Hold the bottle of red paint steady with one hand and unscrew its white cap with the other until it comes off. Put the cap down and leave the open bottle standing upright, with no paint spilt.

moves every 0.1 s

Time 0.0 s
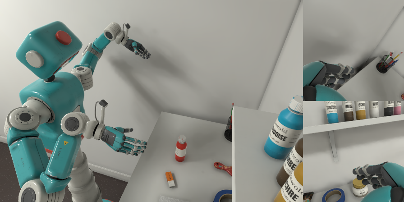C535 R490598339579545542552488416063t510492581i514569582m503570583r492570580l481569568e429624313 L490582446551542425433464435063t510508581i514431582m503430583r492430580l481431568e424594481

R498500499 L498499499
Rm500499500
Ri499500500m500487499r500493501l500499501
R499499500i497500500m500471490r500472496l501484505
Ri496500500m501464475r501461481l504464497
Rm502474472r502467465l505460479
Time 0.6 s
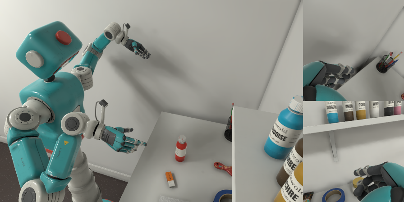C535 R490598340578546542552488416050t510492581i511569582m503535566r492535569l484541570e429623313 L490581446551542425433464435063t510508581i514431582m503430583r492430580l481431568e424594481

Rm501489480r502485469l503475470
Rl501493477
Rm500499495l500500489
Rt500501500i500499500r500500498 Lt500499500i500501500m500501500r500501500l500501500
R498503498500497500500t500507501i500490501l500501498 L504506494500502498500t500493502i500503501m500502500r500503500l500502501
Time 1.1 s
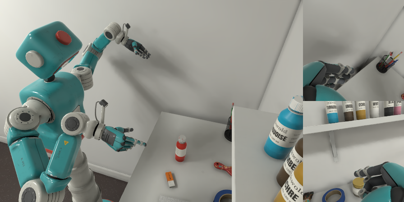C535 R490598340578545543553488416045t510493581i510568582m504529550r494527544l486525540e429623313 L491582446551542425433464435063t510507582i514432582m503431583r492430580l482432568e424594481

R498509496501493501500t500507501i500495501m500500499 L513517485500505496500t501474503i500514503m500508501
R496514495501489502500t500507501i500496500 L521527475499508493500t500499500i500501500m500502500l500501501
R493518495501487503500t500502500 L526535468499510492500t500506498
R490519495501485503500t500516500i501485500m500500499r500500499l500500499 L527540465499511491500
R488518496501484503500t500502500i500498500m501500500r499500500 L527542464498511490500t500506499
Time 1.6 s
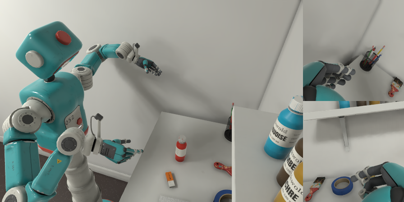C535 R487607338565548559571492430025t510507583i510555583m504529549r494527543l486526539e419627310 L504599432543535416419473448060t510504582i514433583m503433583r492433580l481434569e430595481

R486517497501484503500t501518498i501481498m500500499r500500499 L525543464498511490500i500499500
R485516498501484504500t500494499i500506499m500500501r500500501 L524544464499511490500
R484515499501484504500 L522544464499511490500
R485515499502484503500l500500501 L521545465499512490500l500499500
R487512499501487502500 L516540470499511492500
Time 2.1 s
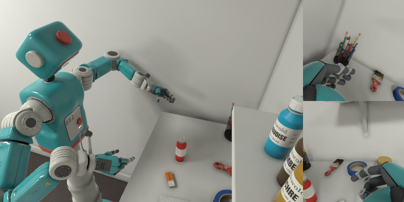C535 R480615337542550576588498452031t510503582i510559583m504529550r493527544l486526539e405626306 L516622413529526408407487467062t510505582i514433583m503433583r492433580l482434569e449602476

R491508499501492502500 L510532477500508494500
R494505500501495501500m500500499 L507525484500505494500
R495504500500496501500 L506522486499505495500
R496503500500497501500 L507526486499505495500
R497502500 L508537480499507494500
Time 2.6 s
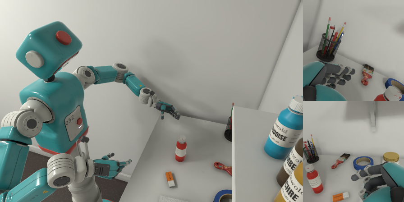C535 R478618337535550579592500460033t510502582i510560582m504529549r493527544l485526540e402625306 L520636403520522405403496478062t510505582i514433583m503433583r492433580l482434569e457615469

L509545478499508494500
L506541484500505496500
L502529490
L499514496
R498499501
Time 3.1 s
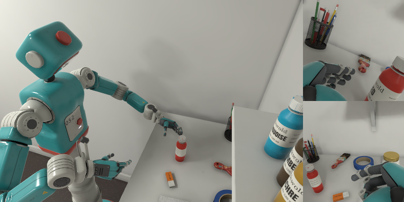C535 R477618337535550579592500460033t510502582i510560582m504529549r493527544l485526540e402625306 L523652397515521403401500484062t510505582i514433583m503433583r492433580l482434569e457634457

hold
hold
L499499500
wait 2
R497499501 L498498500
hold
L498499501
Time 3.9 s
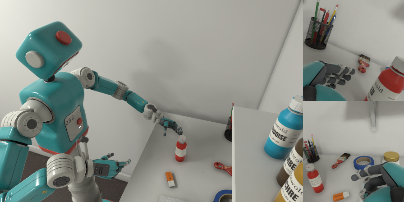C535 R477618337535550579592500460033t510502582i510560582m504529549r493527544l485526540e401625306 L523651396516521403401500484062t510505582i514433583m503433583r492433580l482434569e457634457

hold
hold
L503501492498497498500
L507504483495494495500
L510505475493492493500
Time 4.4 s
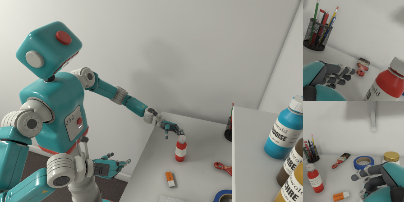C535 R477618337535550579592500460033t510502582i510560582m504529549r493527544l485526540e401625306 L525653392522516404402504479062t510505582i514433583m503433583r492433580l482434569e456638452

L511506471492491492500
L510506469494493494500
L509505469497496497500
L508501472
L506499476t500494500i500506500m500506500r500506500l500505502
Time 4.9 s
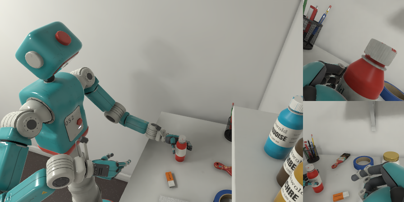C535 R477618337535550580592500460033t510502582i510560582m504529549r493527544l485526540e401625306 L531655376531507405405509470062t510505582i514433583m503433583r492433580l482434569e456647427

L505499482t500488500i500512500m500512500r500512500l500511503
L503499487t500489500i500511500m500512500r500512500l500510502
L501499494t500497500i500499500m500500499r500505500l500501500
Lt500492500i500503500m500501500r500504500
Lt500488499i500507500m500504500r500503500
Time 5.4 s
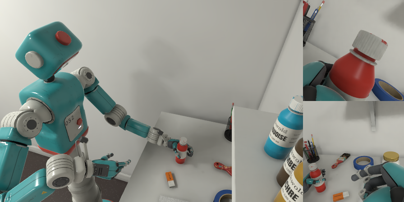C535 R477618337535550580592500460033t510502582i510560582m504529549r493527544l485526540e401625306 L533655371531507405405509470039t510492582i514444583m503443583r492446580l482444573e458645420

L499498502t500487498i500509499r500504500
Lt500487497i500509498m500507499r500506500
Lt500487497i500509499m500508499r500508500l500499500
Lt500488497i500507499m500507499l500501500
Lt500488497i500506499m500506499r500504500l500502501
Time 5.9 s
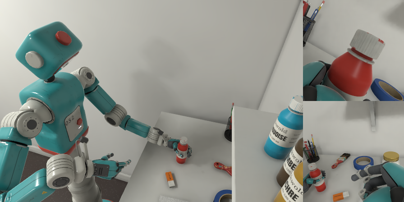C535 R477618337535550580592500460033t510502582i510560582m504529549r493527544l485526540e401625306 L533655371531507405405509470018t510482580i514454582m503454582r492455580l482443573e458645420

Lt501487497r500502500
Lt502486496i500506499l500502500
Lt502485496m500501500
Lt502484495i500506499m500501500
Lt502483494i499507499m500501500l500502500
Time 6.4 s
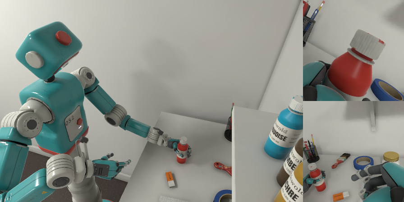C535 R477618337535550580592500460033t510502582i510560582m504529549r493527544l485526540e401625306 L533655371531507405405509470015t510481580i514455581m503458581r492456580l482445573e458645420

L498498503t503482493i499508498m500501499
hold
Lt503481493i500510498m500502500l500502500
Lt502480492
Lt503479491m500502500l500502500
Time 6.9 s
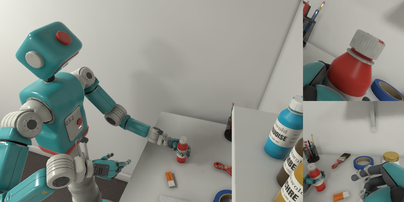C535 R477618337535550580592500460033t510502582i510560582m504529549r493527544l485526540e401625306 L533655371531507405405509470012t510480580i514456581m503460581r492456580l482447572e457645421

Lt503477490i500510498m500501499l500502500
R498501503500500499500t500501500i500499500 L498490501500501500500t503477489i500511497m500501499
R498505507501502499500 L495474500500503500500t504476488i499512496l500502500
R498508512503504498500 L485463495500506500500t504475488m500501500l500503500
R497510515504505498500 L471461489500509500500t504475487e513486536
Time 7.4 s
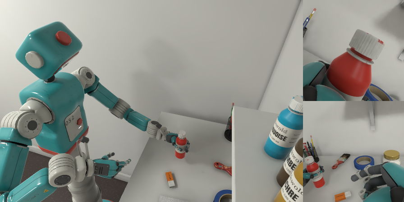C535 R477620340538547580590500457032t510502582i510559582m504529549r493527544l485526540e400627307 L529644369525507403403509476010t511479580i513458580m503461580r492456580l482449572e461643430

R497511515504506497500 L457470483500512500500t504474486i500511498l500503500e506490527
R497511515504506497500 L447483479500513500500t504473485m500501499l500503500
R497511515505506497500 L443495480500513500500t504472484i500513497l500504500
R497511515505506497500 L442504482500513500500i500515495m500501499
R497511516504506498500 L443512486500512500500t504471483i501516495m500501500l500504500
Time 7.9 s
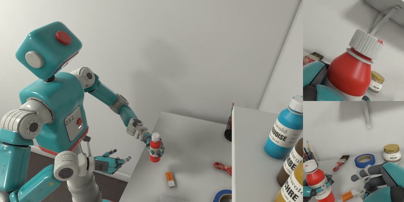C535 R476626348549538578585499447031t510502582i510559582m504529549r493527544l485526540e398637314 L501640359503508400400509498009t511479579i512457580m503462579r492456580l482451572e458643440

R497511516504506498500 L445518491499510500500t505470481i501516495
R498510514504505498500 L452520495499507500500t505469480m500501500l500504500
R498508510503504498500 L464517498t505468478m500501499
R499504506502503499500 L478511500
L490505501e496501501
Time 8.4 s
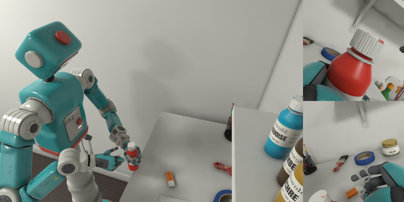C535 R476630353556532576580501441031t510502582i510559582m504529549r493527544l485526540e396645323 L481648357495507400401509506007t511478579i514458580m503464578r492456580l482451572e443651440

Le503498502
R499500501
hold
hold
Lt505468479i499515495m500501500l500505500
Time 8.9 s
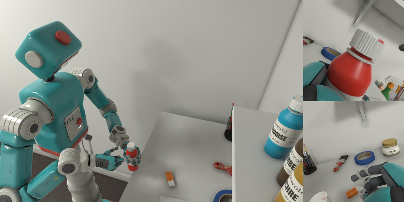C535 R476630353556532576580500441031t510502582i510559582m504529549r493527544l485526540e396645323 L481648357495507400401509506007t511478579i514458580m503464578r492456580l482451572e443651441

L500500500
hold
L499500500
hold
hold
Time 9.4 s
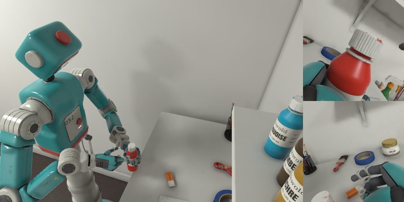C535 R476630353556532576580501441031t510502582i510559582m504529549r493527544l485526540e396645323 L481648356495507400401509506007t512478579i511458580m503465578r492456580l482453572e443651440

hold
R502503506500501500500
R506507512501503500500 Lt503468479i502515495l501504499
R509508516503505500500
R510508519503505500500
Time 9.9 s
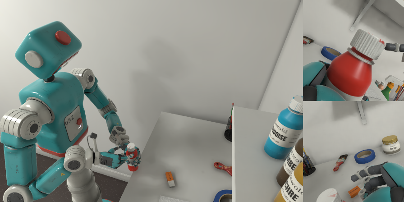C535 R479633357560530574577502437031t510502582i510559582m504529549r493527544l485526540e399649329 L482648356495507400401509506007t510478579i515459580m503465578r492456580l483453571e443651440

R511506519502503500500 Lt504468480i499513497
R511504517t500506500i500494500
R509503512
R506501509t500506500i500494500 Lt505468480i498516495l499504500
R502500505t500506500i500495500
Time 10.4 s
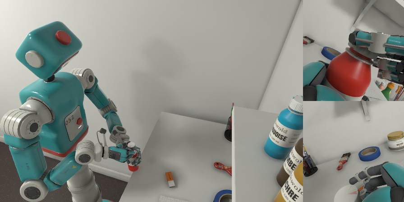C535 R484635364561530573576503435022t510509582i510552582m504529547r493527544l485526540e404653338 L482648357495506400401508506007t511478579i514457581m503465578r492456580l483453571e443651440

Rt501522495i502479495m500500501r500500498l501500499
Rt504536485i505466484m500500499l501500498 Li500517494m500501499
Rt504535484m500500498r500500498 Lm500500501
Rt506542472i506470475m500500498r500500498l500500498
R499499501i506471476m500500499r500500498
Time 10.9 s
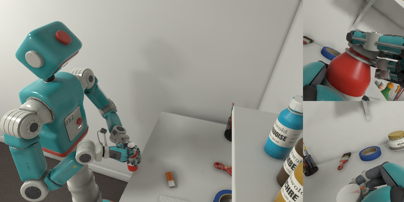C535 R484635364561529574577503436011t511515581i511539580m504532544r494527541l486526537e405653338 L481648357495506400401509506007t511479579i511459580m503465579r492456580l482454571e443651440

Rt507543468i507469472r500500498l500500498 L499500500501500500500
Rr500500498
Ri507468472
Rm500499500r500500498l500500498
R499499500500500500500
R499499500500493500500 L500500500499500499500
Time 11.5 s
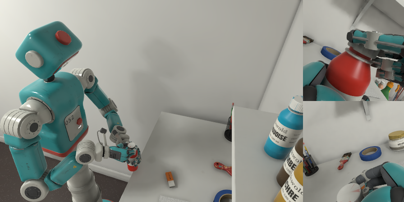C535 R484635364561529574577503436012t511515581i511540580m504534544r494526538l486526534e404653338 L481648357494507400401508506007t511479579i511459580m503465579r492456580l482454571e444650441

R499499501500485500500 L500500499497500499500t503468481i502515495m500500499l499504500
R499499500501481500500 L500499498496499499500
R499499500501480500500 L500499498496499499500i500514496m500501499
R499500500501480500500t505541469i507467470m500498500r500501500l500501500 L500499498495500499500t503467480i498512497m501500500l500504500
R499500501501480500500 L500499499495500499500
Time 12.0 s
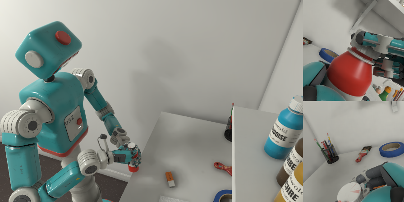C535 R484635365534529590593503464011t511516581i511541581m504533543r494527538l486526534e408644322 L482648356495500400401510505007t510479579i514458580m503465578r492456580l481454571e439653437

R498499501501480501500 L500499499495500499500i500515495
R498499501501480501500 L501498499495501499500
R499499501501480500500i507466471m500498500r500501499 L501498499495501500500i498514496m499500500
R499499502501480500500 L501498500495501500500i497512497
R498499502501479500500
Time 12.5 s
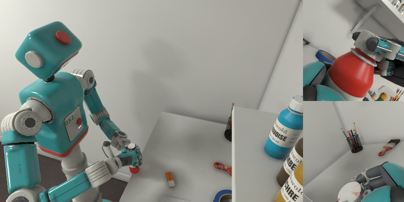C535 R483635364502528596600503497009t511517581i511541580m504531541r494528537l486527534e414636315 L483648355495492400401512504008t509479579i516458581m503465578r492456580l482454571e434655432

R498499502501478500500 Lt505467479i497514495l501504500
R498498503502478500500
R497498503502478501500 L500499502499501500500
R497499502501479501500
R497499502501479500500
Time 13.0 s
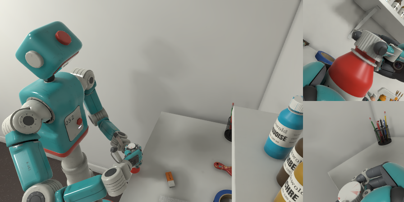C535 R482635364467526591594503533009t511517581i511542580m504531541r494528537l486527534e425635319 L483647355496491400401512503007t509479579i513459580m503465578r492456580l482454572e433655431

R497499502501478500500
R497499502500480500500
R497499503500487501500
R497499503500494501500
R496499502
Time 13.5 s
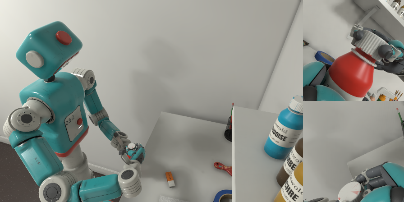C535 R482635364445525580583502556009t511517581i511541580m504531541r494528537l486527534e434632323 L483647355495491401401513504007t509479579i513459580m503465578r492456580l482454572e433655431

hold
hold
R499499501500500500500
hold
hold
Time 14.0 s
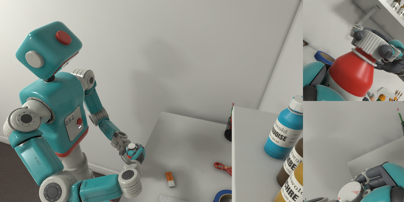C535 R482635364445525580583502556009t511517581i511541580m504531541r494528537l486527534e434632323 L483647355495491401401512504007t510479579i513459580m503465578r492456580l482454572e433655431

hold
R498499501500500500500
hold
hold
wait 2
Rt501525489i503479489m500499500
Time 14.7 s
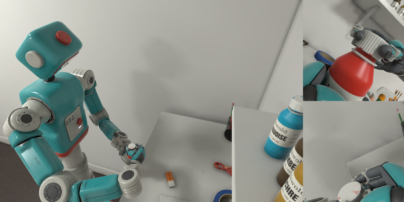C535 R482635364445525580583501556009t511517581i511541580m504531541r494528537l486527534e434632323 L483647355495491401401512504007t510479579i513459580m503465578r492456580l482454572e433655431

Rt499500500i500499500m500500501
Rt500498500i500502500
Rt500498499i500503500
Ri500501500
R498500502t500498500 Lt506467479l500503500
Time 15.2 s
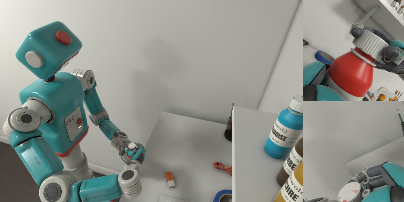C535 R482635364445525580583501556015t512514581i511546581m504532542r494528537l486527534e434632323 L483647355495491401401512504007t510479579i513459580m503465578r492456580l482455572e433655431

R497499501498503497500t499487501i499514502m500499503r500498502l500499502
R496497500495508491500i499519501m500497505r500499504 L499499501500500500500
R495495500490516488500t499491500m500498505r500499503 L499499501501500500500
R496494500484523490500i500502499m500498506l501500503 L499500502502500500500
R497494500481527493500i500496500m500499505r500500503 L499500502503500500500t504468480l502504499
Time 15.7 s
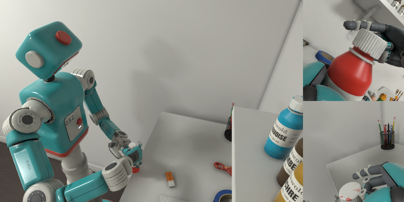C535 R482633363472547584594497533033t510502582i510562583m504529549r494527540l486526537e426633318 L483648355495493400401512504007t511479579i512459580m503465578r492456580l481455572e434655432

R498494501479529495500m500499504r500500502l500500501 L499500502503500500500
R498494502479528496500l500500501 L499500502503500501500
R498494503479528499500r500500501 L500500503503500501500
R499495502478529502500m500501498l500500501 L500499502503500500500
R500496501478529504500 L499499502
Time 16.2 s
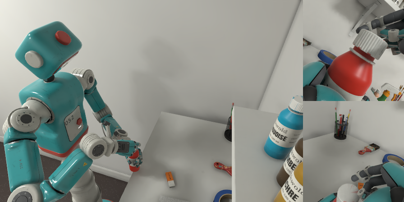C535 R482632363512577562599498484032t510502582i510559583m504529550r494527543l486526539e422627311 L483648356495498400401511505007t511479579i512459580m503465578r492456580l481457571e437653435

R500496501479529506500 L499500502501500500500
R500497501480530508500m500500499 L499500502
R499498501480529510500
R499499502481528513500e539479525 L499499501
R499499503483528515500e537454518
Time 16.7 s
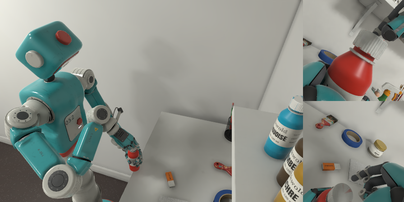C535 R483631363518596522578500438032t510502582i510559583m504529549r494527543l486526539e440621321 L483648356495498400401511504007t511479579i512459580m503465578r492456580l481457571e438653436

R499500502484527516500e531437514
R499501498488529515500t500506500i500496500e523440519
R498501498494533510500t501523498i502479498m500500499r500500499l500500499
R498501499498533505500t500510500i500492500r499500500l500499500
R499502500500529502500t500497500i500503500m501500500r500500501
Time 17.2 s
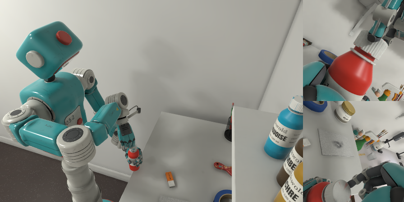C535 R482632362504600502534501406016t510513582i511548583m504529548r493527543l486526539e451597331 L483648356495498400401511504007t511479579i512459580m503465578r492456580l482457571e438653436

R499502500501521501500t500491500i499510500m500500501r500500501l500500501
R499501500501510500500t500492500i499506500
Rt500497500i500502500 Lt503468480i501515495
Rt500500501
R498500500500500500500t500501500
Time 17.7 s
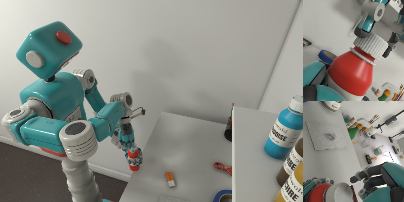C535 R483633362504600503520502402027t510505582i510556583m504529549r494527544l486526540e452595334 L483648356495498400401511504007t510479579i514459580m503465578r492456580l482456571e438653436

Rt500501500 Li500513496
Rt500504500i500497500
R500499501499500502500t500506500i500493500m500500499e501495504
R501500503499500503500t500503500i500497500m501500500e502494507
R501500503499500502500t500504500i500495500m501500500e502495507
Rt500504500i500495500m500500501
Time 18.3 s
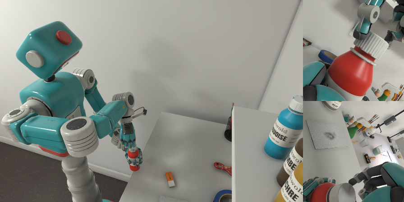C535 R483633363501600501520501402020t510510582i510551583m505529549r494527544l486526540e453593336 L483648356495498400401511504007t510479579i514459580m503465578r492456580l482456571e438653436

Rt500504500i500495500m499500500
Rt500504500i500495500
Rt500501500i500498500
Rt501511498i501489497m500500499r500500499l500500499
Rt502521494i503480493m500500498r500500498l501500498
R499499499500498500500t503527489i504475488
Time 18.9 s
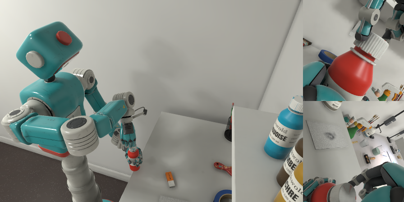C535 R483633363501600501520501402013t510514582i511545583m504529548r494527542l486526538e453593336 L483648356495498400401511504007t510479579i514459580m503465578r492456580l482456571e438653436

R499499499500488500500m500500498r500500498l501500498e497491496
R499499500500475500500t502527489i503474488m500500498r500500498e493481492
R498499500499462499500l500500498
R498499500499452499500m500500498r500500498e485489476
R498499499500447500500
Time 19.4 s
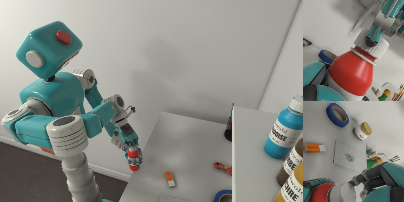C535 R483633363501600501573500432013t510514582i511545583m504529545r494526539l486526536e449586330 L483648356495498400401511504007t510479579i514459580m503465578r492456580l482456571e438653436

R499499499500446500500
R499499500500447499500t503527489m500500498r500500498l500500499
R498499500499447499500
R498499500499446499500
R498499500499446499500
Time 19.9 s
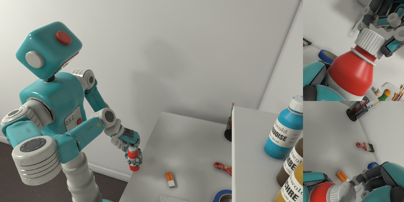C535 R483633363501600501598499522012t512515582i511546583m504529543r494526538l486526535e437589314 L483648356495499400401511504007t510479579i514459580m503465578r492456580l482456571e438653436

R499499501499447500500t501526490m500501499r500501500l500501499
R499499501500448500500
R500499501500449500500
R499499501500449500500
R499499502500447500500
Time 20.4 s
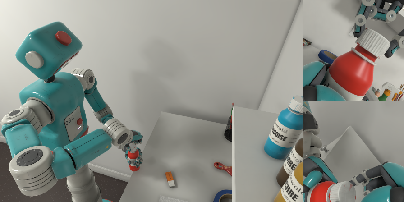C535 R483633362501600501541499591013t512515582i510546583m504530542r494527538l486527534e435595312 L483648356495499400401511504007t510479579i514459580m503465578r492456580l482456571e438653436

R498498502500446500500
R498498502500445500500e527508525
R498498502499445500500t499525490i504473487r499501499l500501500
R498498502499445500500
R498499501499445500500e526498539
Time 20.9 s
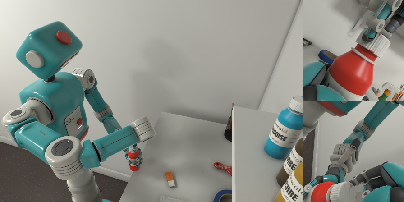C535 R484633362502600501447500585013t510516582i510546583m504530542r493528537l486528534e447599324 L483648356495499400401511504007t510479579i514458580m503465578r492456580l482456571e438653436

R498499501499445500500
R497498501499446500500
R497498501499446500500e514492539
R497498501499446500500
R497497501499461500500t505524491
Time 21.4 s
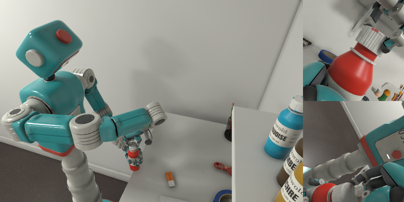C535 R483632363501600501400501505012t506516582i511546583m504530542r493528537l486528534e455595342 L483648356495498400401511505007t510479579i514458580m503465578r492456580l482456571e437653436

R498495500
R498496499500496499500 Lt505468480i499514496l502503500
hold
hold
R497499500t506525490
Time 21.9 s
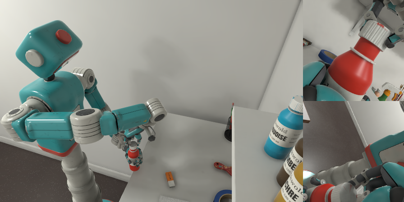C535 R484631363501600501400501497013t508515582i511546583m504530542r493528537l486528534e455592345 L483648356495498400401511505007t511479579i514458580m503465578r492456580l483456571e437653436

hold
R497498500
R498494500 Li499516495l501502500
R498489499e499488508
R497485499e499484509
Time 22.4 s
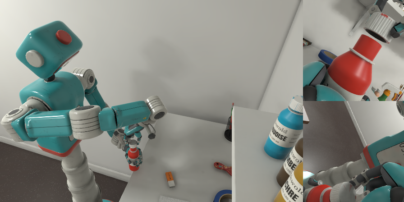C535 R484628363501600501400501497013t511515582i510546583m504530542r493528537l486528534e455589346 L483648356495498400401511505007t511479579i510458580m503465578r492456580l483457571e437653436

R497484498500503500500e498487507 L501498502500499499500
R498485492500513500500e499492500 L509494507500496499500
R500489484500525501500e499498493 L519490512500492500500t503468480i503517494l500502500
R505495476500535501500 L528489515500489500500
R508501472499540501500t501526489 L535490516500487500500
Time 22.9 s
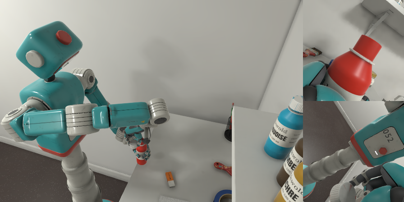C535 R486623355500600500407500536013t511515582i510546583m504530542r493528537l486528534e454586344 L493644362508498400401512492007t510479579i511459580m503465578r492456580l482457571e440652437

R509509472499542501500 L538492515500486500500
R508515475500543500500e498521478 L538493515500486500500i502515496l500502500
R507521479500543500500e493521473 L538495514500486500500
R506524482500543500500 L539498513499486500500
R505527486500542500500 L539501513499486500500i503517494l500501500
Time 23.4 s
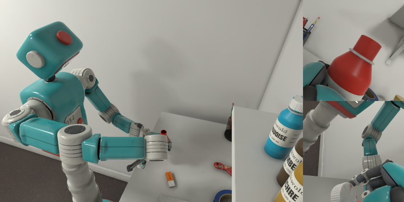C535 R492633343500600500459500591013t509515582i510546583m504530542r493528537l486528534e451594331 L515643370532497405406511468007t510479579i510458580m503465578r492456580l482457571e446651432

R503529490500542500500 L538504513500487500500
R502530493499543500500 L537510513500490499500
R503530495499543499500 L532517511500493500500
R503530496500543499500 L520522507
R501532498500538499500 L509521504
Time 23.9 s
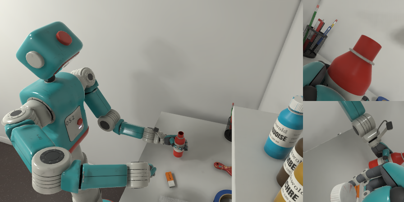C535 R494649339500600500535500594013t509515582i510546583m504530542r493528537l486528534e441600316 L531651375544497410411511456007t510479579i511459580m503465578r492456580l481456571e450649416

R501533500500523500500 L502516502
R501533501500509500500t504525490 L500509502
R501530502 L499503502
R499525502 L499500502
R499518502
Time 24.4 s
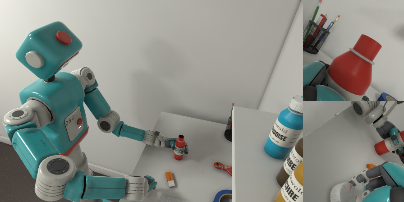C535 R495665339500600500547500588013t510515582i510546583m504530542r493528537l486528534e440608316 L532654375544497410411512456007t510479579i511459580m503465578r492456580l482456571e451647412

R499512502
R499505502
hold
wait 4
R499498502 Lt503468480l499502500
hold
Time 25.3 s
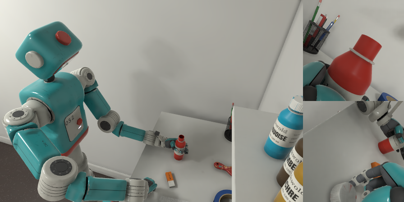C535 R495667340500600500547500588013t510515582i510546583m504530542r493528537l486528534e441611317 L532654375544498410411512456007t510479579i511459580m503465578r492456580l481457571e451647412

hold
Lt503469482i502513496l499500500
Lt502471486i502510498m500499501
Lt499487498i502497502m500492503r500495501l499499500
Lt499514504i501473500m500470502r499481500l498492500
Lt500538495i501463493m500456495r500469495l499476496
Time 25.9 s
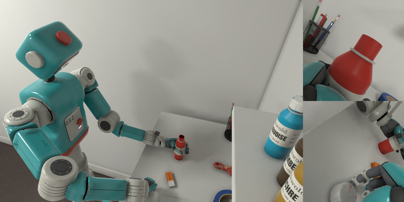C535 R495667340500600500547500588013t510515582i510546583m504530542r493528537l486528534e441611317 L532654375544498410411512456022t510483582i513448582m502454582r492449581l480453572e451647412

Lt500541489i501469491m500461491r500466489l498469488
Lt500528489i501481492r501476490l500475486
Lt500513491i501490493m500491495l501485487
Li500495496m500495497r500494496l502493493
Ll501496496
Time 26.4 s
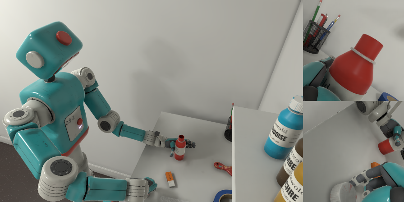C535 R495667340500600500547500588013t510515582i510546583m504530542r493528537l486528534e441611317 L532655375545498410411511456063t510524571i514414571m502414572r492414570l479418556e451647412

Rt503523491i504476489 Lt500501499r500498498
Rt501511498i501488497 L496498506
Rt500499500i501500500 L493497513
Rt499498500i501503500 L489494521
Rt500496499i501505500 L486491527
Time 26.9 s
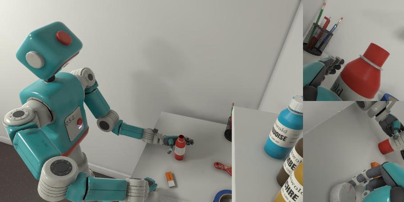C535 R495667340500600500547500588016t510512582i510548583m504530542r493528537l486528534e441611317 L530654379545498411411511455063t510525570i514413570m502412571r492412568l480418555e448650418

Rt500489500i500511500m500499502r500500501l500500501 L485486530
Rt500491500i500509500m500499505r500499504l500499503 L485481530
Rt500495500i500505500l500499502 L486475527
Rm500500504r500500502l501499503 L487470524
R498493501t500501500m500500503r500499502l500500502 L489468519e505486536
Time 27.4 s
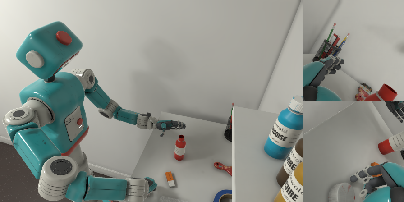C535 R495667340500600500547500588029t510504582i511557583m504529547r493527540l485527536e441611317 L523643394545498411411511455063t510525570i514413570m502412571r492412568l480417555e445649443

R498483501i499500500r500499502l500500501 L492469514
R495470500r500499502l500500501 L494474509
R492461500e492473490 L496481505
R485457500r500500501 L497488502
R477459500
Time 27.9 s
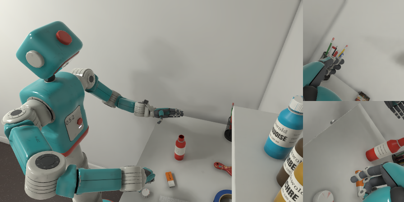C535 R492652340500600500547500588028t510505582i510557583m504529549r493526543l485527538e437600312 L520632398545498410411511456063t510525570i514413570m502412571r492412568l480417555e447644453

R474467500
R475476500
R483486501
R492494501
hold
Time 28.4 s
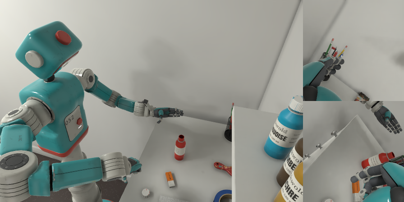C535 R483641340500600500547500588028t510505582i510557583m504529549r493526543l485527538e428593307 L520631398545498410411511456063t510525570i514413570m502412571r492412568l480417555e447644453

hold
L499499501
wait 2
R499500500
R499500499
hold
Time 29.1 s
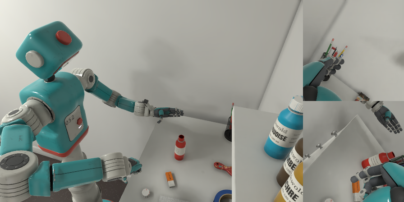C535 R483641339500600500547500588028t510505582i510557583m504529549r493526543l485527538e428593307 L521631398545498410411511455063t510525570i514413570m502412571r492412568l480417555e447644453

hold
hold
hold
hold
hold
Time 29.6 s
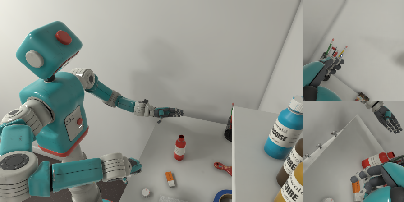C535 R483641339500600500547500588028t510505582i510557583m504529549r493526543l485527538e428593307 L521631398545498411411511455063t510525570i514413570m502412571r492412568l480417555e447644453

hold
hold
hold
hold
hold
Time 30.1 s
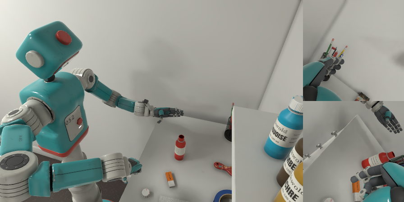C535 R483641339500600500547500588028t510505582i510557583m504529549r493526543l485527538e428593307 L521631398545498411411511455063t510525570i514413570m502412571r492412568l480417555e447644453

done
